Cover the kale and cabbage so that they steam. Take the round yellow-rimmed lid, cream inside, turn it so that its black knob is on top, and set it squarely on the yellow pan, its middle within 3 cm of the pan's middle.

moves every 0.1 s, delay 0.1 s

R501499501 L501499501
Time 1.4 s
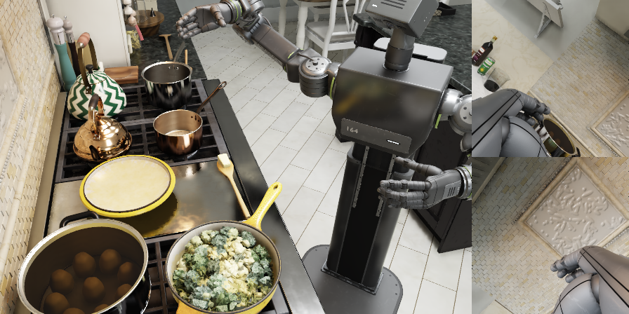C537 R479584489493503400400505507080t513490603i518589604m503590605r489590602l476588586e510623593 L573626405416508554554505584081t513510603i518411604m503411605r489410602l476412586e666684420

R500504501501500502500t500506501i500494501m500494500r500494500l500496502
R497512502504499504500t500511501i500489501m500488500r500488500l500491504
R494524503508498509500t500512501i500487501m500488500r500488500
R490535504511497512500t500512500i500489500m500488500r500489500l500495502
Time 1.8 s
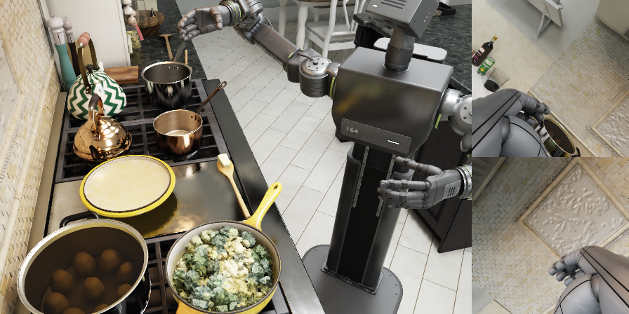C537 R478587489493505400400502507070t513498605i518580606m503581605r490581602l476581589e511624594 L573626405416508554554504584081t513510603i518411604m503411605r489410602l476412586e666684420

R487543505514496515500t500506500i500498500m500499500r500495500l500495502
R485546505515496516500t501522498i500490499m500494499r500495500l501493502
R485548504516496516500t500503500i500497500m500496500
R485549504516496516500t501515498i500492499m500493499
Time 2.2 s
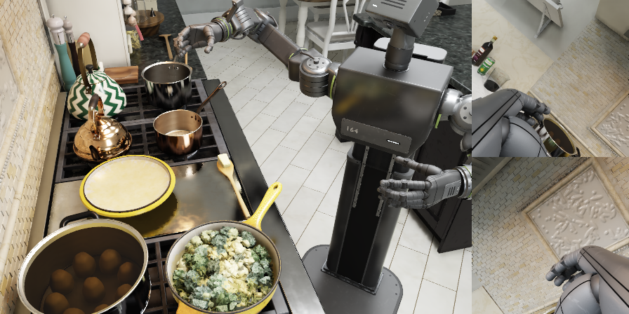C537 R473601490495520402401484501044t513515604i518569605m503573605r490572602l477574591e517625599 L573626406416508554554504584081t513510603i518411604m503411605r489410602l476412586e666684420

R486550504517496515500t500493500i500502500m500499500r500499500l500499500
R486551504518496515500
R486552504518496514500
R486553504519496513500
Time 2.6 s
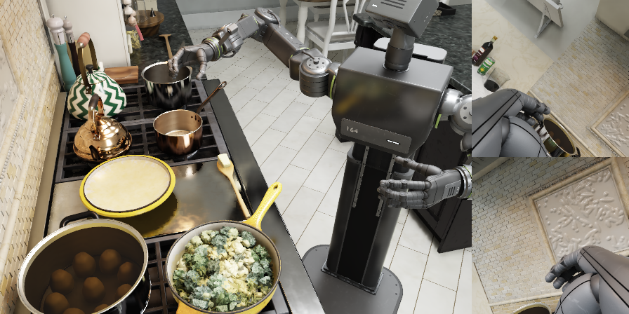C537 R468619491495537407406468492046t513511604i518570605m503570605r490571602l477572592e521625601 L573626406416508554554504584081t513510603i518411604m503411605r489410602l476412586e666684420

R486553504519497513500
R486554504519497512500
R486554504520498512500
R487555504520498511500
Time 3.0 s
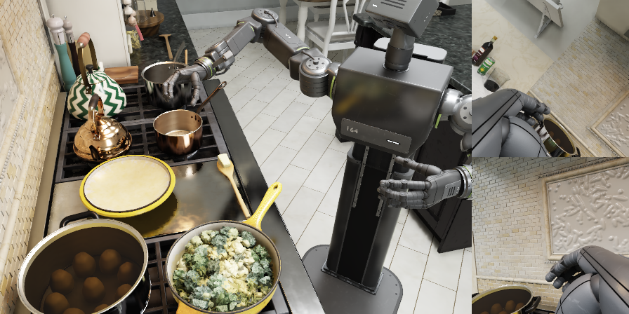C537 R463637493492555417412457480048t513509604i518570605m503570605r490571602l477572592e521625601 L573626405416508554554504584081t513510603i518411604m503411605r489410602l476412586e666684420

R487556504521499511500
R487556504521499511500e485513493
R487556503521500510500e483520492
R488556503521500510500e482524490
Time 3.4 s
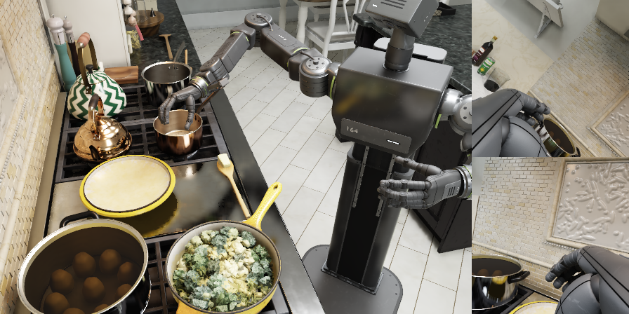C537 R458657494485572432418453468048t513509604i518570605m503570605r490571602l477572592e517628599 L573626406416508554554504584081t513510603i518411604m503411605r489410602l476412586e666684420

R489553503519501509500e484524491
R491546502517501508500e485521491
R493537502514501507500e488516492
R495527502511501505500e490512493
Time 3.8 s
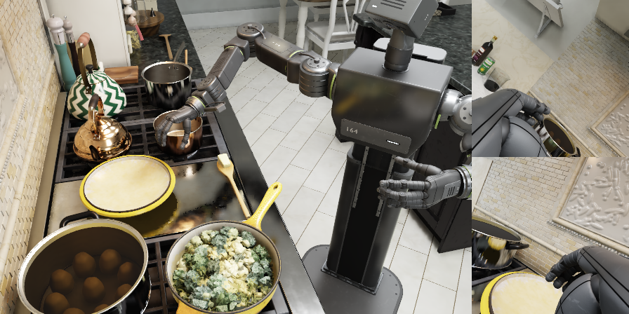C537 R453675496477583449422453458049t513509604i518570605m503570605r490571602l477572592e512636596 L573626406416508554554504584081t513510603i518411604m503411605r489410602l476412586e666684419

R498517501507500503500
R500508501
hold
hold
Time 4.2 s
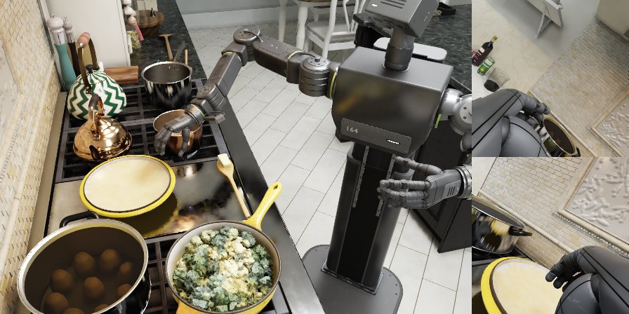C537 R452681496474586456424453455049t513509604i518570605m503570605r490571602l477572592e509639595 L573626406416508554554504584081t513510603i518411604m503411605r489410602l476412586e666684420

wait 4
R502498501
hold
hold
hold
R501500501
R499506502e499506500
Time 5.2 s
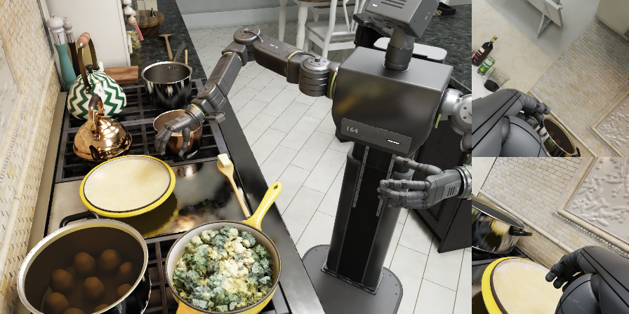C537 R452681496474586456424453455049t513509604i518570605m503570605r490571602l477572592e509639595 L573626406416508554554504584081t513510603i518411604m503411605r489410602l476412586e666684420

R497513503e500513500 Le499501499
R493523505e500523498
R491530506e502531499
R490534505e502536497
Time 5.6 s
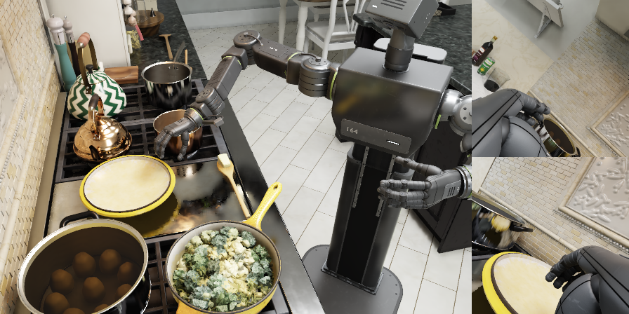C537 R451686497474586456424453455049t513509604i518570605m503570605r490571602l477572592e510642595 L573626405416508554554504584081t513510603i518411604m503411605r489410602l476412586e666684419

R491533502e502538495
R492527498e501534494
R494521497e500527493 L502500500
R496515497e500520494
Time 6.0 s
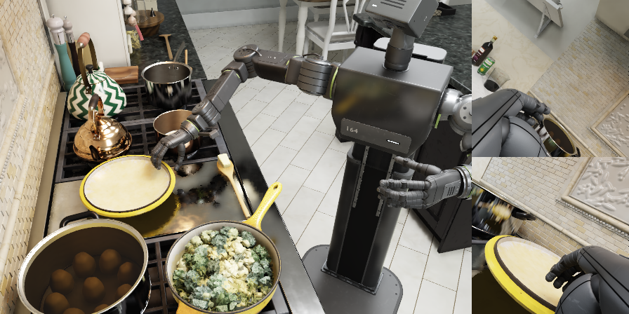C537 R447696498474586456424453455049t513509604i518570605m503570605r490571602l477572592e510654594 L573626406416508554554504584081t513510603i518411604m503411605r489410602l476412586e666684420

R498510498e500513496
hold
hold
hold
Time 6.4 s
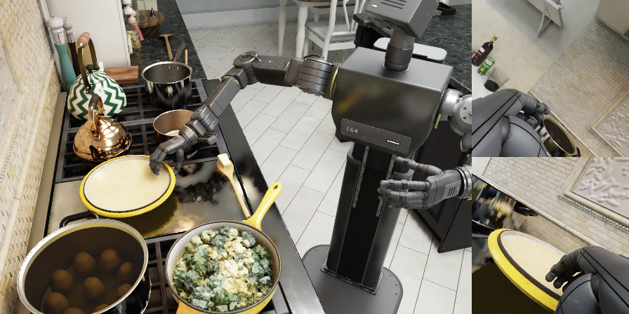C537 R446700497474586456424453455049t513509604i518570605m503570605r490571602l477572592e510660592 L573626405416508554554504584081t513510603i518411604m503411605r489410602l476412586e666684420

Rt500503500i500497500m500498500r500497500l500497500
Rt500505500i500495500m500495500r500495500l500495500
Rt500505500i500495500r500495500l500495500
Rt500505500i500495500m500495500r500495500l500495500
Ri500495500m500496500r500495500l500495500
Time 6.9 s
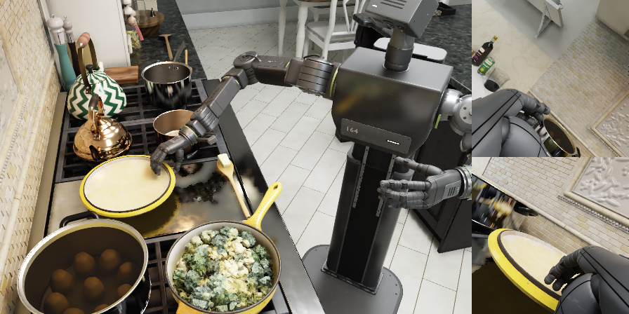C537 R446700497474586456424453455039t513514604i518565605m503566605r490566602l477567592e510660592 L573626405416508554554504584081t513510603i518411604m503411605r489410602l476412586e666684420

Rt500504500i500495500m500496500r500495500l500495500
Ri500495500m500496500r500495500l500495500
Rt499504500i500495500m500496500r500495500l500495500
Ri500495500m500496500r500495500l500495500
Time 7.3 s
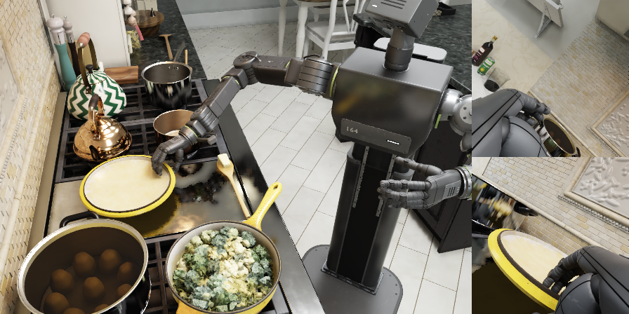C537 R446700497474586456424453455029t513518604i518559605m503561605r490560602l477560592e510660592 L573626405416508554554504584081t513510603i518411604m503411605r489410602l476412586e666684420

Rt500504500i500495500m500496500r500495500l500495500
Rt500504500i500495500m500496500r500499500l500495500
Rt500504500i500495500m500498500l500495500
Rt500504500i500495500m500501500l500495500
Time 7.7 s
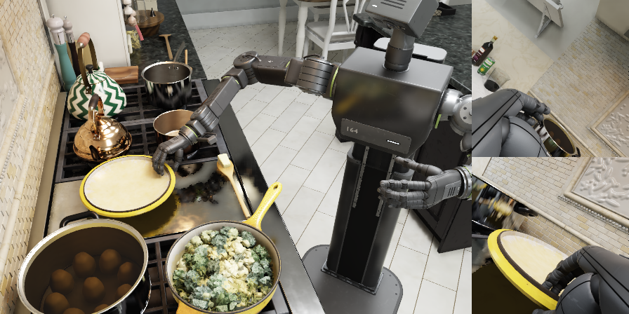C537 R446700497474586456424453455020t513522604i518553606m503557605r490557603l477554592e510660592 L573626405416508554554504584081t513510603i518411604m503411605r489410602l476412586e666684420

Rt500504500i500499500l500495500
Rt500504500i500500499
Rt500504500l500501500
Rt500504500
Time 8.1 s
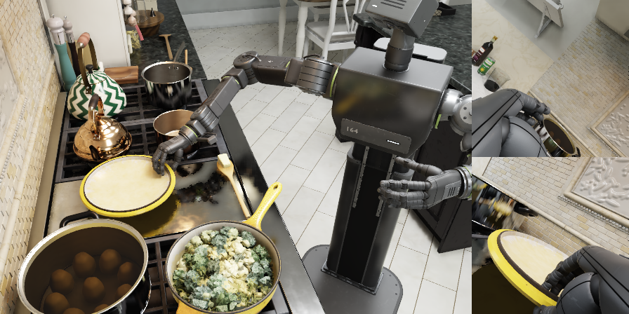C537 R446700497474586456424453455016t513527604i518552605m503558605r490557603l477550592e510660592 L573626405416508554554504584081t513510603i518411604m503411605r489410602l476412586e666684420

Rt500504500
Rt500501500r500499499
Rt502517493i499491497m500495498r500496499
Rt504532483i499482493m500490497r500495498l500499500
Rt506540473i499477489m500487495r500493498
Rt506537474i499476488
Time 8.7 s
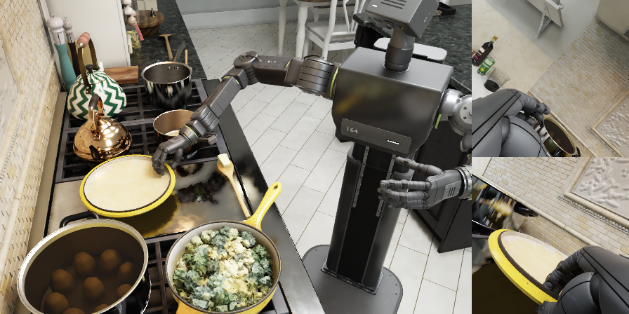C537 R446700497473585456425453455010t513532603i517552605m503558605r489557602l477552592e510660592 L573626405416508554554504584081t513510603i518411604m503411605r489410602l476412586e666684420

Rt506536475
Rt506535477m501486495r501493498l500498499
Rt506534477
hold
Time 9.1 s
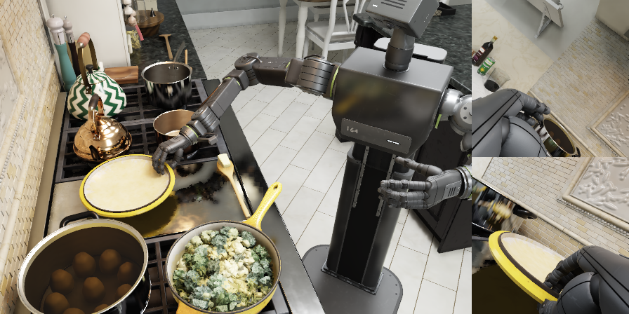C537 R446699497472584455425451455008t513534603i518552605m504558605r490557602l478552592e511661592 L573626405416508554554504584081t513510603i518411604m503411605r489410602l476412586e666684420

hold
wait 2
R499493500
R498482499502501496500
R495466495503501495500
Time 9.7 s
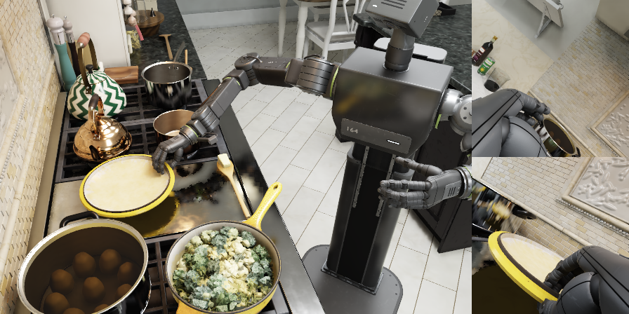C537 R446698497472584455425451455007t513535602i518552605m504557604r490556602l478552591e511661592 L573626405416508554554504584081t513510603i518411604m503411605r489410602l476412586e666684420

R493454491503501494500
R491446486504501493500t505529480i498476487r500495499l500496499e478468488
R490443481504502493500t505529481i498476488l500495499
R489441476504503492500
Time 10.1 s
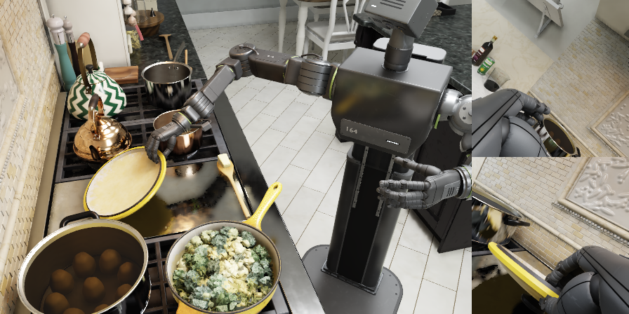C537 R442685494476587458422457455000t513537602i518547603m504549602r490550600l478552591e506652591 L573626406416508554554504584081t513510603i518411604m503411605r489410602l476412586e666684420

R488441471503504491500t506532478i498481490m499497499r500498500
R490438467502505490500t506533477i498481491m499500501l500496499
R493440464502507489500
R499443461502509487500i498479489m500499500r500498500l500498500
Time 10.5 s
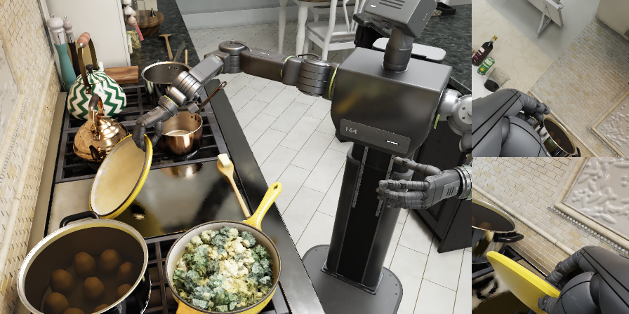C537 R437667484485591462415468457000t514536602i518548604m503548602r490548600l478549591e497644582 L573626405416508554554504584081t513510603i518411604m503411605r489410602l476412586e666684420

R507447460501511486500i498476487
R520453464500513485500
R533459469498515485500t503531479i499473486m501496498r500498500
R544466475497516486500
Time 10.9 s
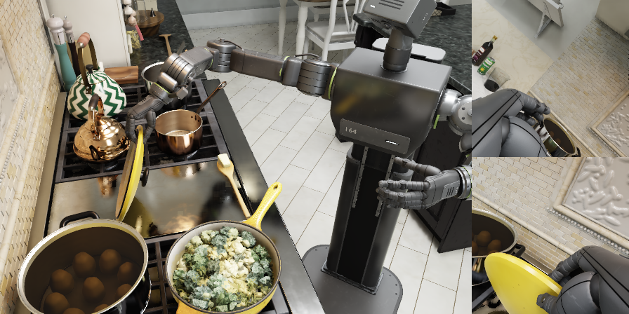C537 R440653471498594466406486468000t516537602i517552605m503547602r490547600l478548591e487637566 L573626405416508554554504584081t513510603i518411604m503411605r489410602l476412586e666684420

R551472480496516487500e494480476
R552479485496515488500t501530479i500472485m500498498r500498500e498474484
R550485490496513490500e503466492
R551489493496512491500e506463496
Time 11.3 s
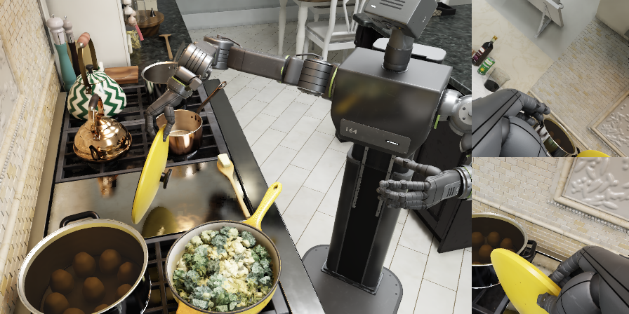C537 R456646464508592462401502486000t515538602i516551604m504547602r490544600l478548591e485630557 L573626405416508554554504584081t513510603i518411604m503411605r489410602l476412586e666684420

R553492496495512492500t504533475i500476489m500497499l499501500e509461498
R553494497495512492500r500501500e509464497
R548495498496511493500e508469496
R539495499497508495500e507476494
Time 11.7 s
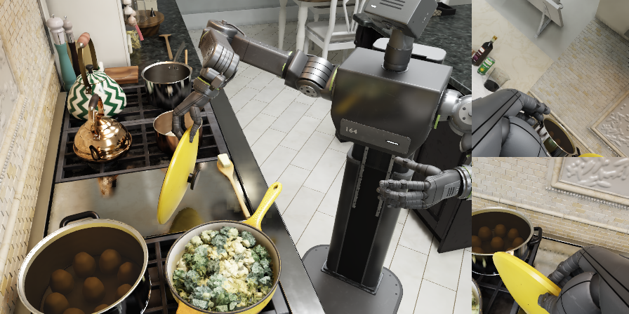C537 R472645461511589456401512499000t515538602i517552605m504548602r490546601l477548591e487619556 L573626405416508554554504584081t513510603i518411604m503411605r489410602l476412586e666684420

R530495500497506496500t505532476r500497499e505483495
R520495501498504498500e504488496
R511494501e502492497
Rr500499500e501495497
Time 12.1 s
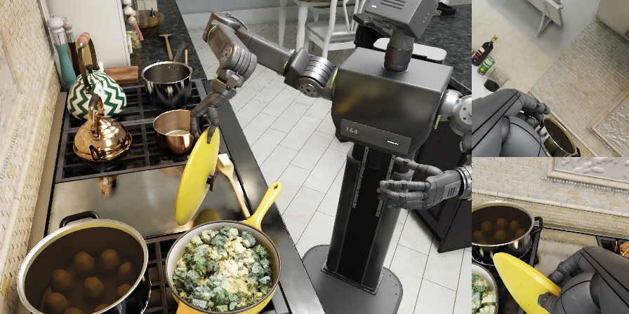C537 R482645460513587453402518506000t515538602i517552605m504548602r490545601l477549591e489612555 L573626405416508554554504584081t513510603i518411604m503411605r489410602l476412586e666684420

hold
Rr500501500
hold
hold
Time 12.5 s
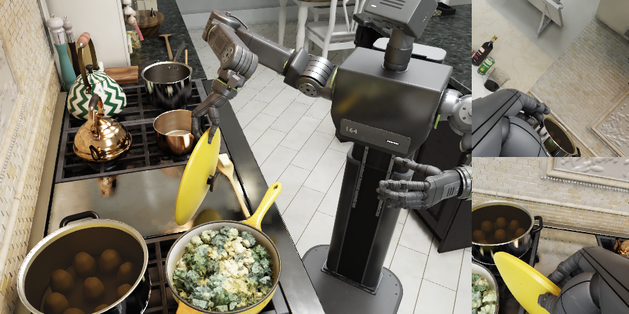C537 R482645460513587453402518507000t515538602i517552605m504548602r490546601l477549591e489612555 L573626405416508554554504584081t513510603i518411604m503411605r489410602l476412586e666684420

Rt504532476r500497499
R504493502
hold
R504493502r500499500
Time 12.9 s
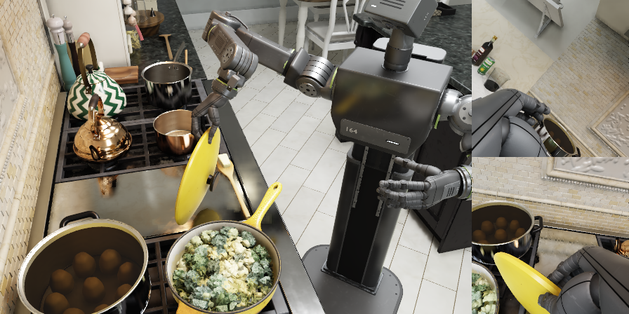C537 R482645460513587452402518506000t515538602i517552605m504548602r490545601l477549591e489612555 L573626405416508554554504584081t513510603i518411604m503411605r489410602l476412586e666684420

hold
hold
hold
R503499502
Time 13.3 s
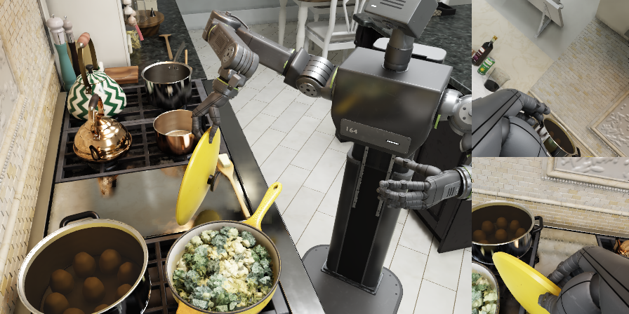C537 R482645460513587452402518506000t515538602i517552605m504548602r489546601l477549591e489611555 L573626405416508554554504584081t513510603i518411604m503411605r489410602l476412586e666684420

R502505502r501500500
R497510503499500500500
R489511504499500499500
R475505507499500496500r500498499
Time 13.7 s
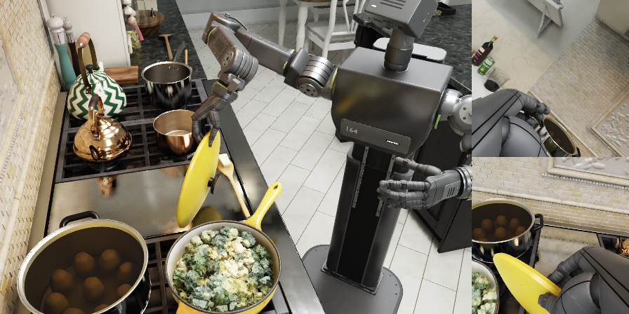C537 R482648460514587452402519506000t515538601i517552605m504548602r490546601l477549591e488613555 L573626405416508554554504584081t513510603i518411604m503411605r489410602l476412586e666684420

R463499510500500494500e495524508
R453496514500500492500
R448499517500501491500t504530479i500477490m500497499
R446503518500503489500t502525484i500480492m500499500
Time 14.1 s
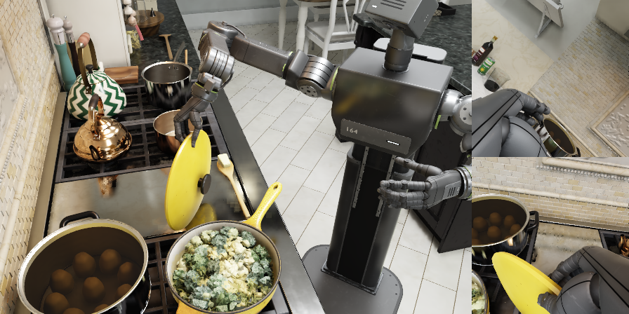C537 R470650463521585452404527506000t516538602i517552605m504547602r490545601l477549591e487620558 L573626405416508554554504584081t513510603i518411604m503411605r489410602l476412586e666684420

R447511517500505487500t500519490i500485495m499500500r500501500
R451514516501507487500t499507497i500494499m500500499
R456516515502508487500t497499500i500499500m500501500l500501500
R460519513502509487500t498499500i501500500m501502501r500501500l500502500
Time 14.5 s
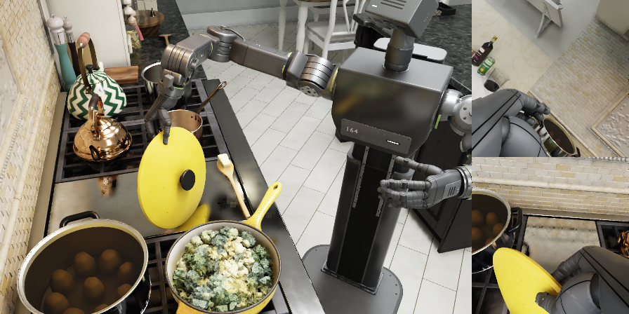C537 R452652469531581450410542511001t518538602i516555606m504547601r490545601l477549591e486624558 L573626406416508554554505584081t513510603i518411604m503411605r489410602l476412586e666684420

R463521512502510487500i501498499m500501500l500501500
R465523511502510488500t499500499i500498499m500502500r500501500l500501500
R467524511502510489500t499498499i500500499m500503500r500504500l500503500
R470527510501510490500t498487501i500504499m500509502r500510501l499507501e495497479
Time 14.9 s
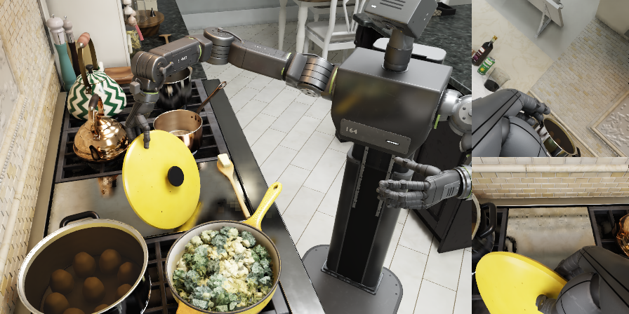C537 R439659473538576448419555521005t516535602i516557606m504549602r490547601l477551591e485624554 L573626405416508554554504584081t513510603i518411604m503411605r489410602l476412586e666684420

R472529509501510491500t497486502i501502499m500507502r500508501l500506500
R474532508501509492500t498486502i501506500m500510502r500510501l501509500
R476534507501508493500i501504500l500508500
R478538506501507494500t499493501i501506500m500506501r499507500l501508499
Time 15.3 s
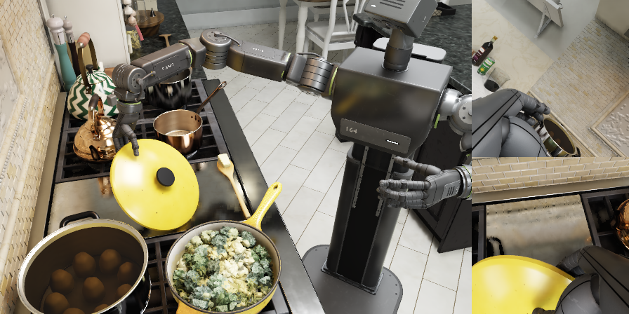C537 R428670476541572444429564529029t513521604i517564605m504560604r490558602l476564592e483624548 L573626406416508554554504584081t513510603i518411604m503411605r489410602l476412586e666684420

R481541505501507495500i501504500r499505500l502505499
R484544504501506497500t500495501i501505500m499504501r500506500l503504500
R487546504501504498500t500496500l502503500
R490547503501503499500t500495500i500504500m500504500r500505500l502502500
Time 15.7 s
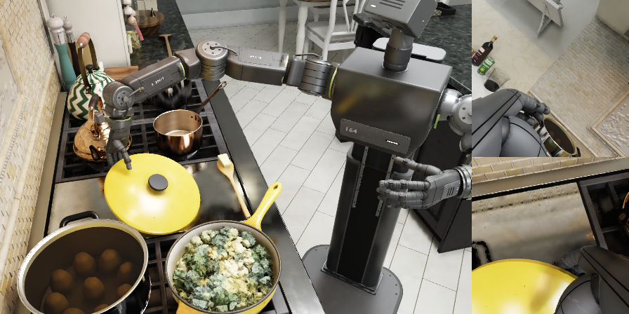C537 R421684478542569441435568534042t513514605i518572605m503566605r490566602l477575590e482628540 L573626406416508554554504584081t513510603i518411604m503411605r489410602l476412586e666684420

R492545503m500502499r500503500l501499501
R494540502503502504500t500496500i500503500m500503499r500504500
R495533501506501508500t500497500i500501500m500502499r500503500l501496502e500516491
R495521501509501514500i499499500r500502500e500508501
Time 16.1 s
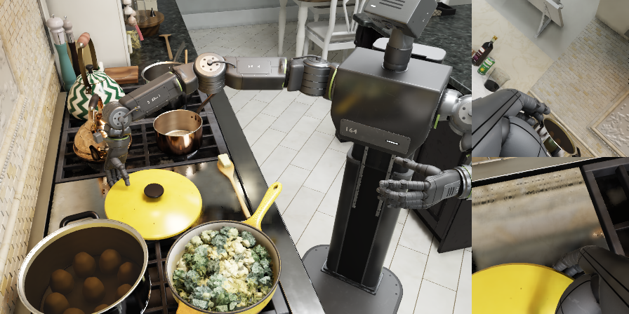C537 R417699479540570441435567536051t513510605i518576605m503572605r489572602l477579590e481636534 L573626405416508554554504584081t513510603i518411604m503411605r489410602l476412586e666684420

R495509501511500517500t500497500i499499501m501500500r500501500l501495502e501502506
R493502501510500518500t500498500i499499500l500496501
R491500501509500516500i500498500m501502500r500505500l500498501
R492500501507500513500t500499500i500497500l499500500
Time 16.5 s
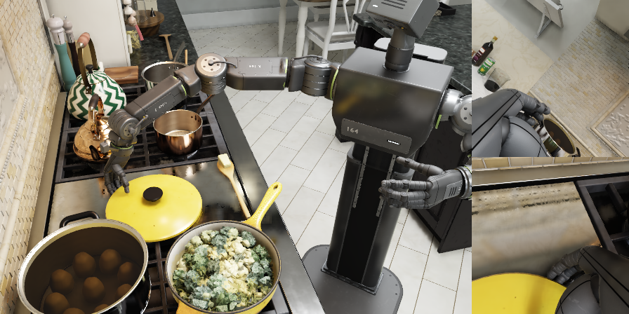C537 R414703480526582450424550543054t513507605i517575605m504573605r489572602l478573592e481638535 L574626405416508554554505584081t513510603i518411604m503411605r489410602l476412586e666684420

R495500501505500509500r500504500l499501500
R498500501503500506500m499499500l499501500
Rl499503499
Rl500501499
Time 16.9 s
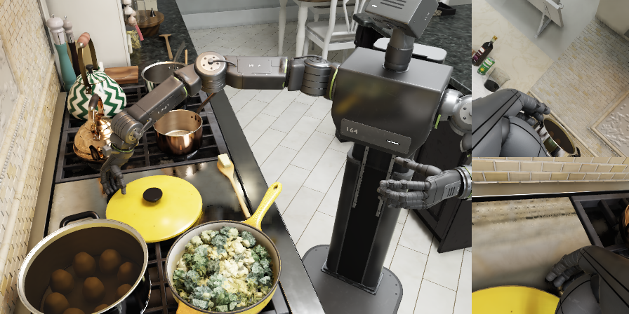C537 R411704480517587455420539545053t512507605i517572605m504573605r490574602l477574592e481636536 L573626405416508554554504584081t513510603i518411604m503411605r489410602l476412586e666684420

Rr500501501l500501500
Rl499502499
Rl499503499
R503495500500499501500t500494500i500506500m500506500r500507500l500506498
R506485499502498503500t500493500i500507500m500507500r499510499e500499509
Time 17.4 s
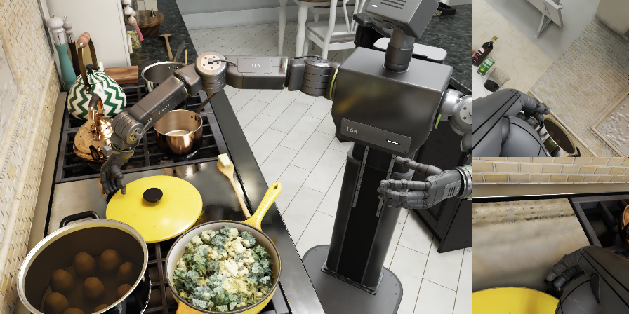C537 R411704480517588455420538545053t512506605i517572606m503572605r490574603l477574592e481636536 L573626406416508554554504584081t513510603i518411604m503411605r489410602l476412586e666684420

R510472497504495508500r499510499l500505498
R516460495506493512500r500502499
R525457491508491515500r500498500
R534463488509490516500r500497500
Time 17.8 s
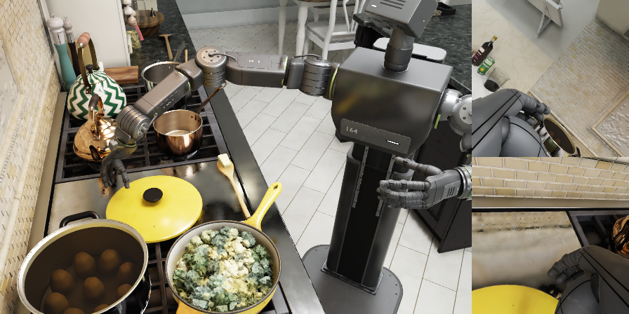C537 R414695479511591460414529542066t512500605i517579606m503579605r489582602l477578591e481634541 L573626406416508554554504584081t513510603i518411604m503411605r489410602l476412586e666684420

R543475484509490517500
R550486481509490517500r500499500
R552494480508490515500
R549498481508491513500
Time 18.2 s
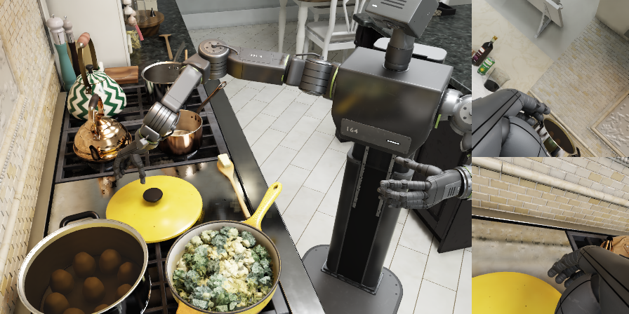C537 R427687474496596471406507534067t512499605i517579606m503579605r489580602l477578591e482631548 L573626405416508554554504584081t513510603i518411604m503411605r489410602l476412586e666684420

R541500485506493510500
R532501489505494508500
R521501493503496505500
hold
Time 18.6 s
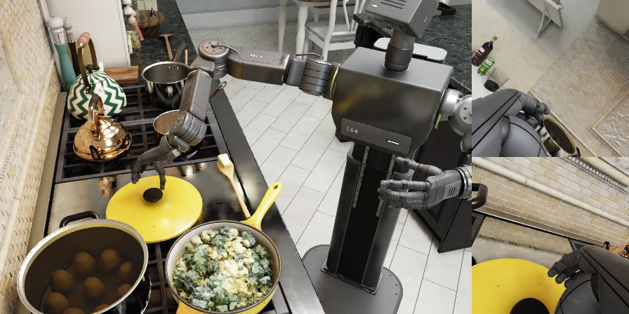C537 R440687469486596477404493526067t512499605i517579606m503579605r489580602l477578591e482631547 L573626405416508554554504584081t513510603i518411604m503411605r489410602l476412586e666684420

hold
hold
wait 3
R500500500
hold
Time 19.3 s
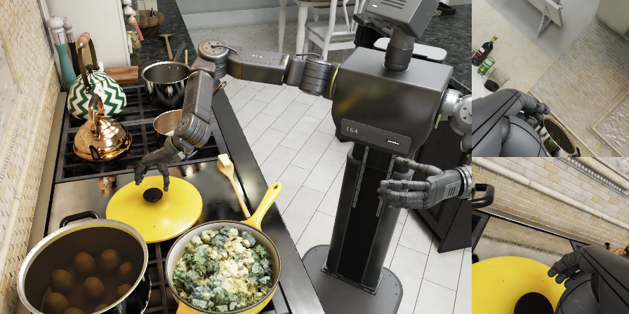C537 R442687468486597478404491525067t512499605i517579606m503579605r489580602l477578591e482631546 L573626405416508554554504584081t513510603i518411604m503411605r489410602l476412586e666684420

hold
hold
R501505500
R501511500
R501518499
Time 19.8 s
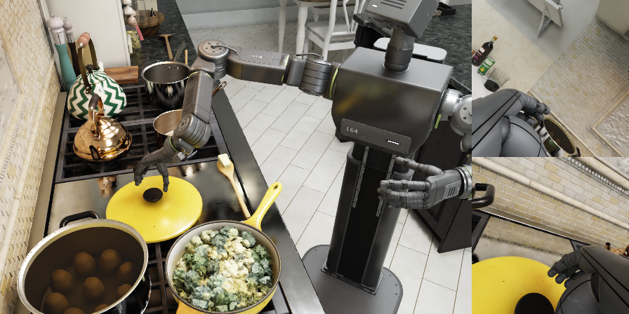C537 R441688468486597478404491525067t512499605i517579606m503579605r489580602l477578591e482631546 L573626405416508554554504584081t513510603i518411604m503411605r489410602l476412586e666684420

R502522499e499500491
R502522499e499501491
R502518501
R501513501
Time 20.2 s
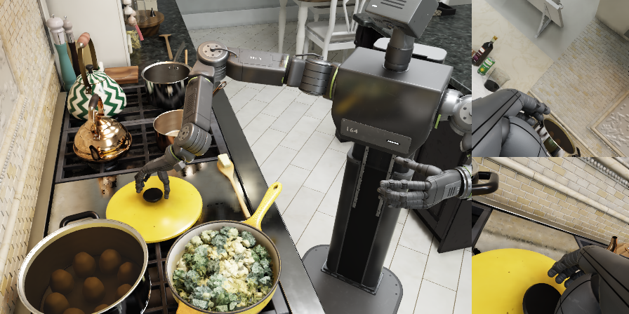C537 R441695468486597478404491525067t512499605i517579606m503579605r489580602l477578591e482632543 L573626405416508554554504584081t513510603i518411604m503411605r489410602l476412586e666684420

R501508501
hold
hold
Rt500502500i500498500m500497500r500496500l500497501
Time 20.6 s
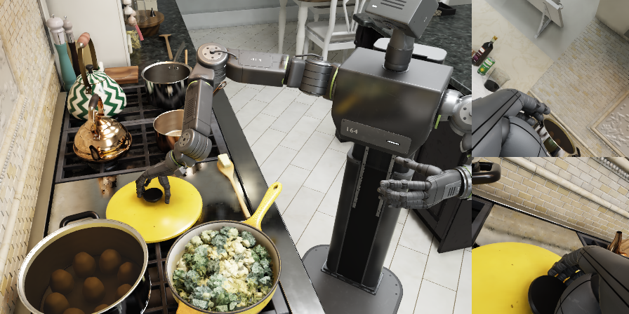C537 R441698468486596478404491525067t513500605i517579606m503579605r489580602l477578591e481632543 L573626406416508554554505584081t513510603i518411604m503411605r489410602l476412586e666684420

Rt500505500i500496500m500495500r500494500l500495501
Ri500496500m500495500r500494500l500495501
Rt500505500i500496500m500495500r500494500l499497500
Rt500505500i500496500m500495500r500494500l499500499
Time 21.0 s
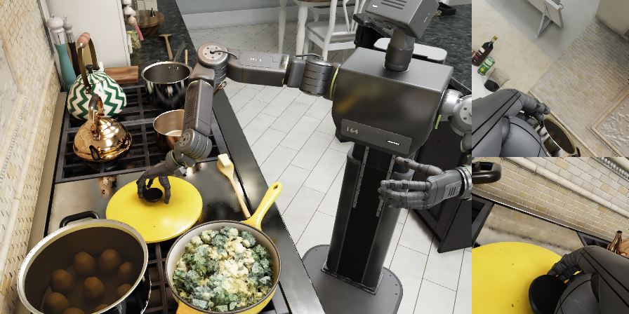C537 R442698468486597478404492525060t513502604i517575605m503574605r489574602l478570593e481632543 L573626405416508554554504584081t513510603i518411604m503411605r489410602l476412586e666684420

Rt500505500i500496500m500495500r500495500l499501499
Rt500505500i500501500m501500500r500495500l499502498
Rt499506500m500501500r500495500
Rt499506500r500495500
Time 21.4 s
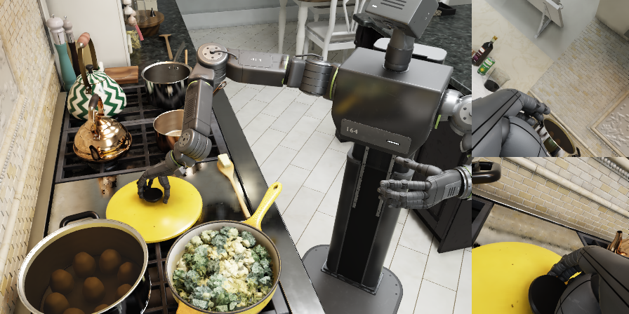C537 R441698468486597478404492525054t513505604i517574605m503572605r489567602l477569593e481632543 L573626405416508554554504584081t513510603i518411604m503411605r489410602l476412586e666684420

Rt499506500r500495500l500498499
Rt500505500r500495500l500495500
Rt500505500r500501500l500494500
Rt499505500l500494500
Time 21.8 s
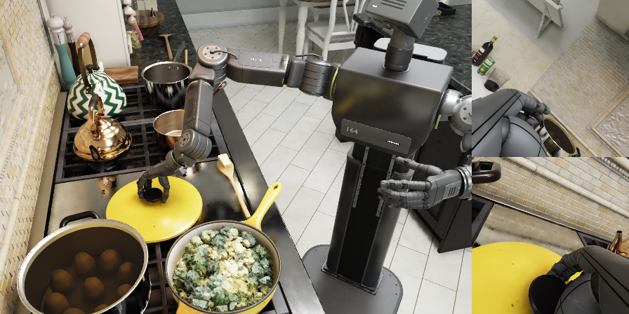C537 R441698468486597478404492525050t513510604i517574605m503572605r489562602l477566592e481633543 L573626405416508554554504584081t513510603i518411604m503411605r489410602l476412586e666684420

Rt499505500l500494500
Rt499504500l500494500
Rt500504500l500495500
Rt499500500r500503500l500502501
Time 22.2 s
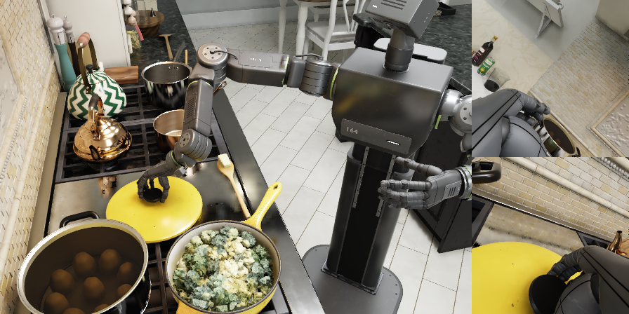C537 R442698468486597478404492525047t513514605i517574605m503572605r489565602l477558592e481633542 L573626405416508554554504584081t513510603i518411604m503411605r489410602l476412586e666684420

Rt501517497i500491500m500495500l500512500
Rt503534488i500481498m500490498
R500500501t505544479i500474496m501486497r500499500
Rr501496500
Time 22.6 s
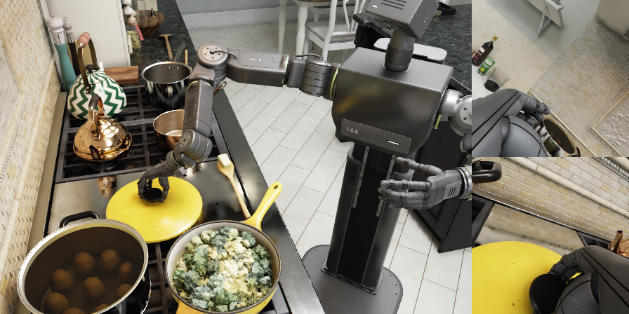C537 R442699468486597478404492525040t513518604i518572605m503570605r489567602l476568592e481633542 L573626405416508554554504584081t513510603i518411604m503411605r489410602l476412586e666684420

Rt505542479i499472495m501485497r501494499l500498500
Ri498472494r500494499
Ri498471494m500484496r500495499
Rr500498500
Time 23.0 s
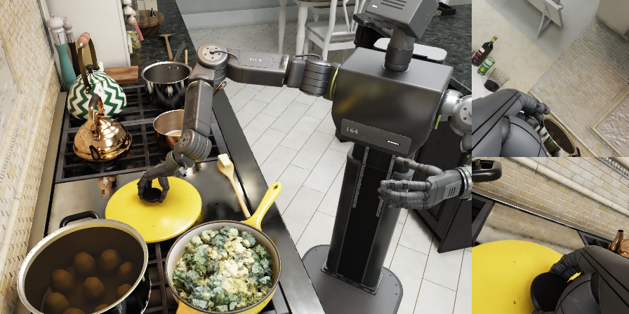C537 R442699468487597478403492525038t513520603i518572605m503569605r489563601l476567592e481633542 L573626405416508554554504584081t513510603i518411604m503411605r489410602l476412586e666684420

hold
hold
R503490500
R506481498
R511466496500499502500
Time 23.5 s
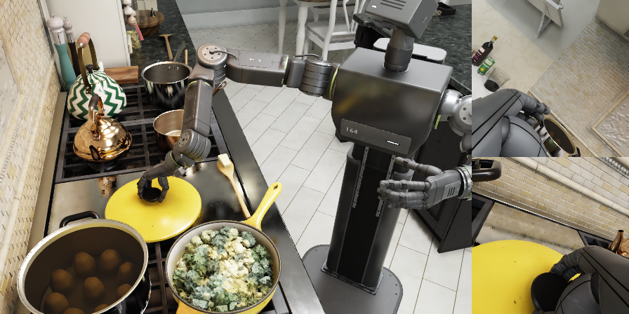C537 R441699468487597478403493525037t513520604i517572605m502569605r489563602l476567592e481633543 L573626405416508554554504584081t513510603i518411604m503411605r489410602l476412586e666684420

R516451493
R524441489500497501500
R529443483500496501500e503474490
R534450476500495500500e505465479
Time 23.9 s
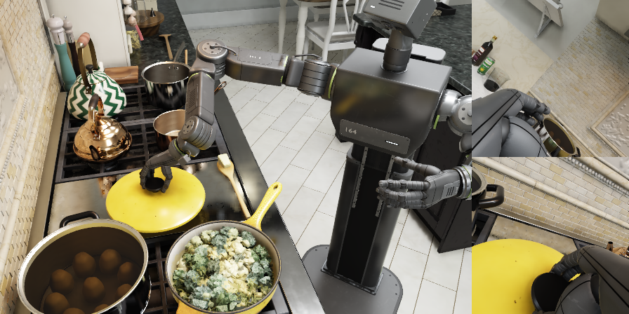C537 R446685465486596478403492523037t513520604i517572605m502568605r489563602l476567592e482630544 L573626406416508554554504584081t513510603i518411604m503411605r489410602l476412586e666684420

R538460470500494501500e506463472 L502500500
R542468465500493500500e508465465
R546474462500492501500e509470461
R548478459500492500500e512471457
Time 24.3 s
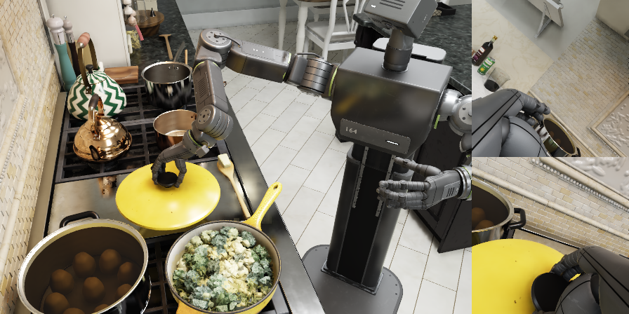C537 R458674454488596477402492517037t513520604i517572605m502568605r489563602l476567592e483619537 L573626405416508554554504584081t513510603i518411604m503411605r489410602l476412586e666684420

R548481457500491500500e516470452
R547484454500491500500e519473450
R545487451500491501500e520480448
R542491449500490501500e520489447
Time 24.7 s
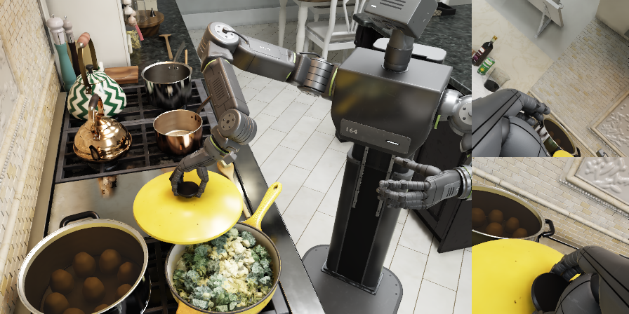C537 R473670439490597476401492507037t513520604i517572605m502568605r489563602l476567592e488610523 L573626405416508554554504584081t513510603i518411604m503411605r489410602l476412586e666684420

R539495447500490500500e520496448
R534499446500490500500e521502448
R531502446499490500500e522506450
R525502452499491501500e521508456
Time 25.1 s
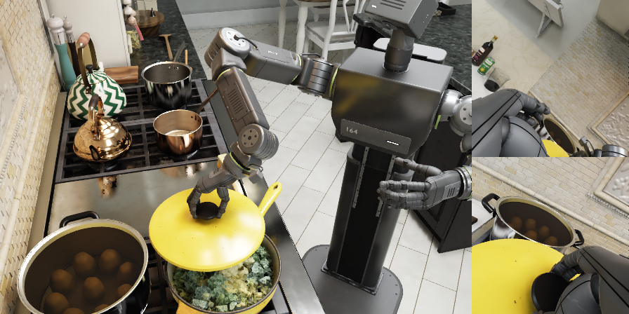C537 R485671420493597476400492496037t513520604i517572605m502568605r489563602l476567592e494607506 L573626405416508554554504584081t513510603i518411604m503411605r489410602l476412586e666684420

R521502459499492501500e519509463
R516500471499494500500e514509472
R511498480e511507480
R506496491499498500500e506505488
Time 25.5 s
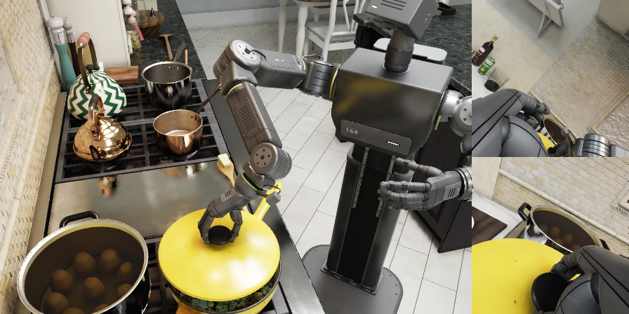C537 R492673406495597475401492487037t513520604i517572605m502568605r489563602l476567592e500610493 L573626405416508554554504584081t513510603i518411604m503411605r489410602l476412586e666684420

Re504503493
hold
hold
R501493502500500501500
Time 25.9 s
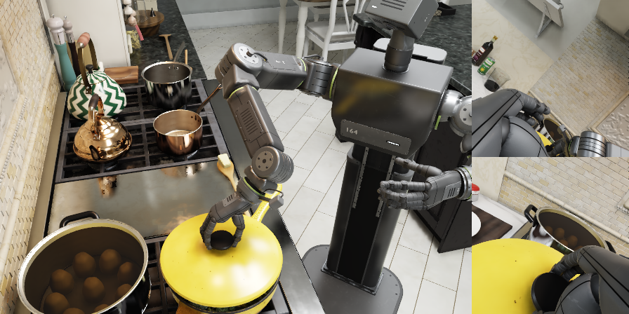C537 R493674404496597474401492486037t513520604i517572605m502568605r489563602l476567592e501611491 L573626405416508554554504584081t513510603i518411604m503411605r489410602l476412586e666684420

hold
R502495502
R502499503
R503504504
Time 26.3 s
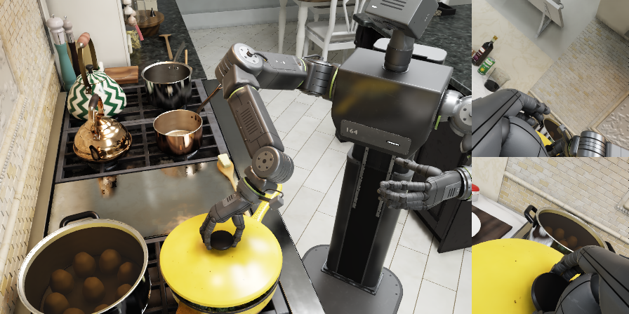C537 R493674404495597474401492486037t513520604i517572605m502568605r489563602l476567592e501611490 L573626405416508554554504584081t513510603i518411604m503411605r489410602l476412586e666684420

R503508504
R503510504t504541479m502486496r501499500
R502508503
R502505503
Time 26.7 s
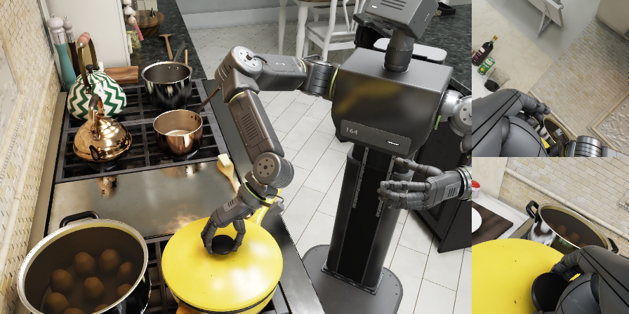C537 R493678404495597474401492486037t512520604i517572605m503568605r489563602l476567592e501613490 L573626405416508554554504584081t513510603i518411604m503411605r489410602l476412586e666684420

R502502503
R502500503
hold
R501499502
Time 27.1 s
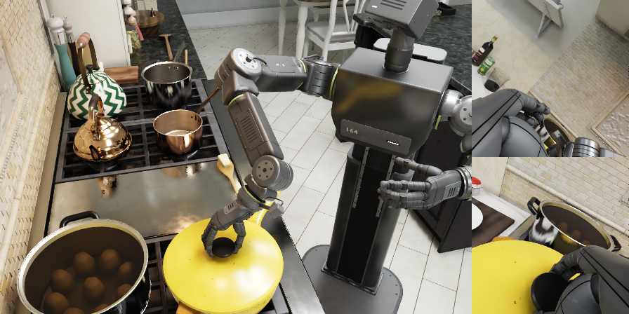C537 R493680404497597474401493486038t512520604i517572605m503569605r490564602l476567592e501614489 L573626405416508554554504584081t513510603i518411604m503411605r489410602l476412586e666684420

hold
hold
R500495502500500500500
hold
Rr500497500
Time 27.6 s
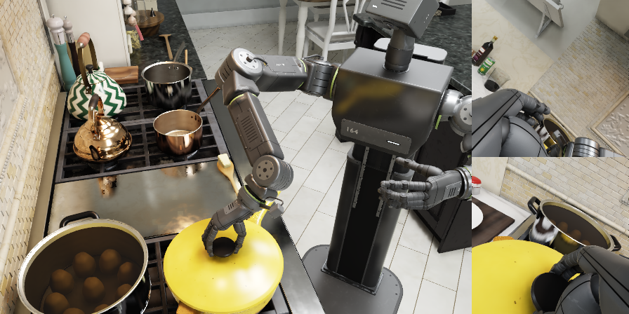C537 R493680404497597475401494486037t512520604i517572605m503569605r490564602l476567592e501614489 L573626405416507554554504584081t513510603i518411604m503411605r489410602l476412586e666684420

hold
R501494503500500500500
hold
hold
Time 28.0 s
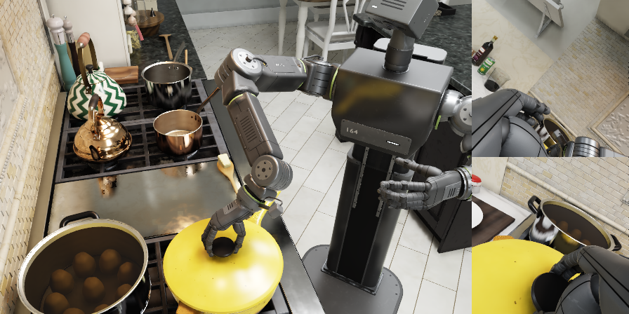C537 R493680405498597476401494486037t512520604i517572605m503568605r490564602l476567592e501614489 L573626405416508554554504584081t513510603i518411604m503411605r489410602l476412586e666684420

hold
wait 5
R501498502t503525492i500484499m501492499r500498500
Rt500502500i500498500m500499500r500499500
Rt500499500i500501500m500501500r500501500l500501500
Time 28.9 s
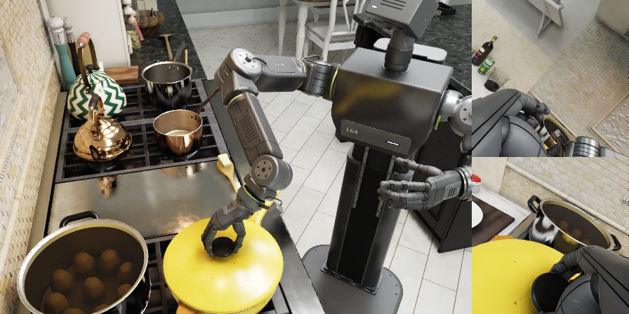C537 R493680404498597475401494486039t512519604i518572605m503569605r489564602l476567592e501614490 L573626405416508554554504584081t513510603i518411604m503411605r489410602l476412586e666684420

Rt500499500i499501500m500501500r500502500l500502500
Rt500499499i499501500m500501499r500503500l500503500
R501499502t500499499i500502500m500502499r500503500l500503500
Rt500490500i500507500m500507500r500508500l501505500
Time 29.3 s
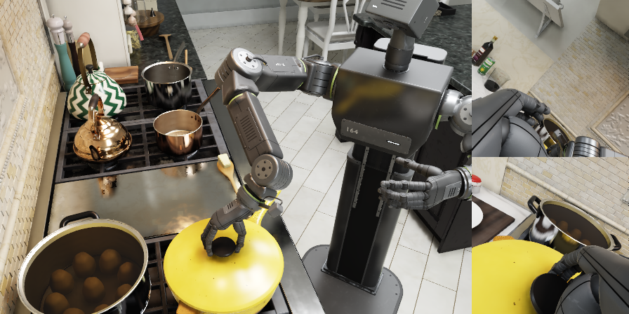C537 R493679405498597475401494486045t512516604i517575605m503572605r489566602l476570592e501614490 L573626405416508554554504584081t513510603i518411604m503411605r489410602l476412586e666684420

Rt501483500i500511500m501511500r500509500l501505500
Rt501487500i500506500
Rt501495500i500499500m500502500l500502499
R500498501499500502500t500495500i500502499m500503500r500507500l500507497
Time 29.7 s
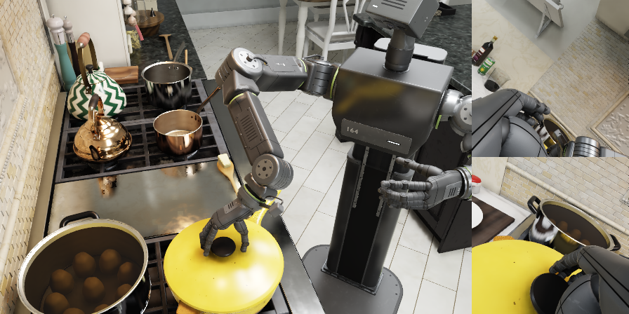C537 R494679405498597475401494486069t513501604i517584605m504582605r489575602l477575592e501614489 L573626405416507554554504584081t513510603i518411604m503411605r489410602l476412586e666684420

R500493501497500504500i500503500m500501501
R502483503495500505500i500501500m500500501
R504469507493500506500i500497500m500498500
R508458514491500506500i500496500
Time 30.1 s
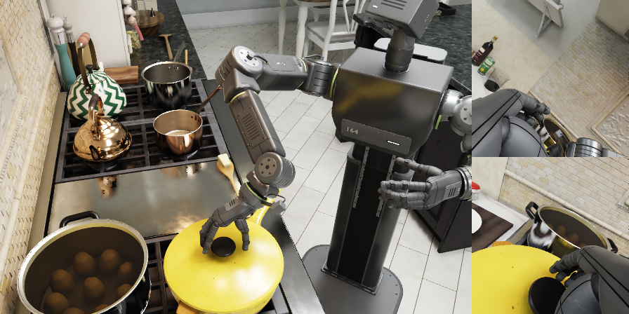C537 R494676405494596472401490486073t512498604i517585605m503583606r489581602l477580590e501613490 L573626405416507554554504584081t513510603i518411604m503411605r489410602l476412586e666684420

R513452522490500506500e503465524
R517453527490500506500e506462526
R518457528491500506500e511460525
R516465525493500505500e512466522
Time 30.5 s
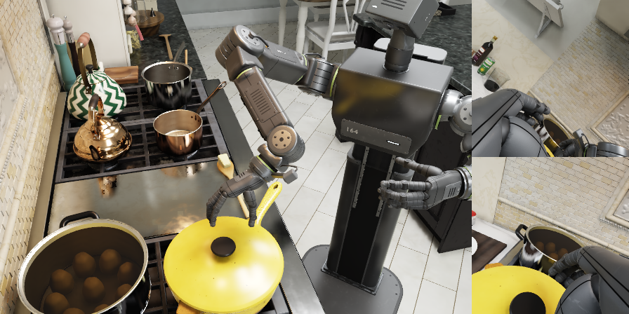C537 R498661411487591461403481488071t512497604i517582605m503581605r489581602l477581589e501603497 L573626405416507554554505584081t513510603i518411604m503411605r489410602l476412586e666684420

R512474520495500504500e509475517
R508482514496500502500e506485511
R504490508
hold
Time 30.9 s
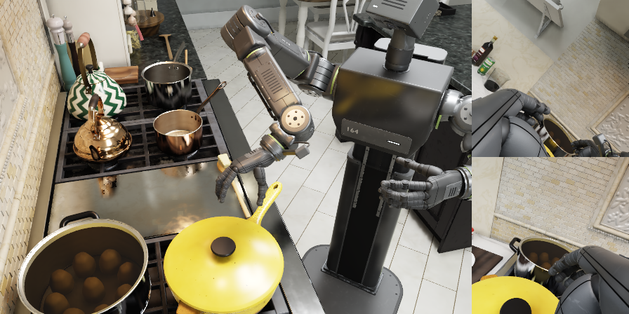C537 R502653417483588455404476489071t512497604i517582605m503581605r489581602l477581589e504593504 L574626405416507554554505584081t513510603i518411604m503411605r489410602l476412586e666684420

hold
hold
hold
hold
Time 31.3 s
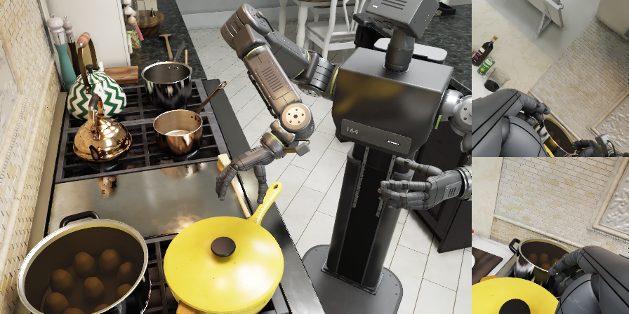C537 R502652417483588455404476489071t512497604i517582605m503581605r489581602l477581589e504593505 L573626405416507554554504584081t513510603i518411604m503411605r489410602l476412586e666684420

R500499502
hold
hold
R500499502
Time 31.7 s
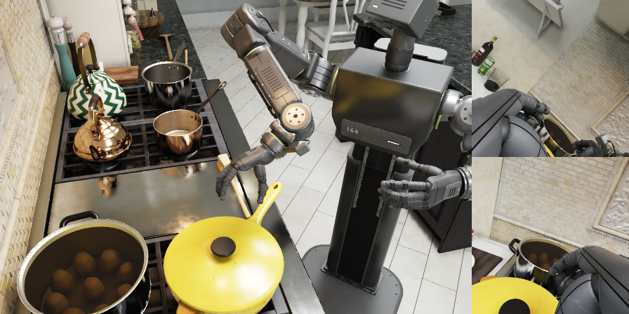C537 R502652417483588455404476489071t512497604i517582605m503581605r489581602l477581589e504593505 L573626405416507554554504584081t513510603i518411604m503411605r489410602l476412586e666684420

done
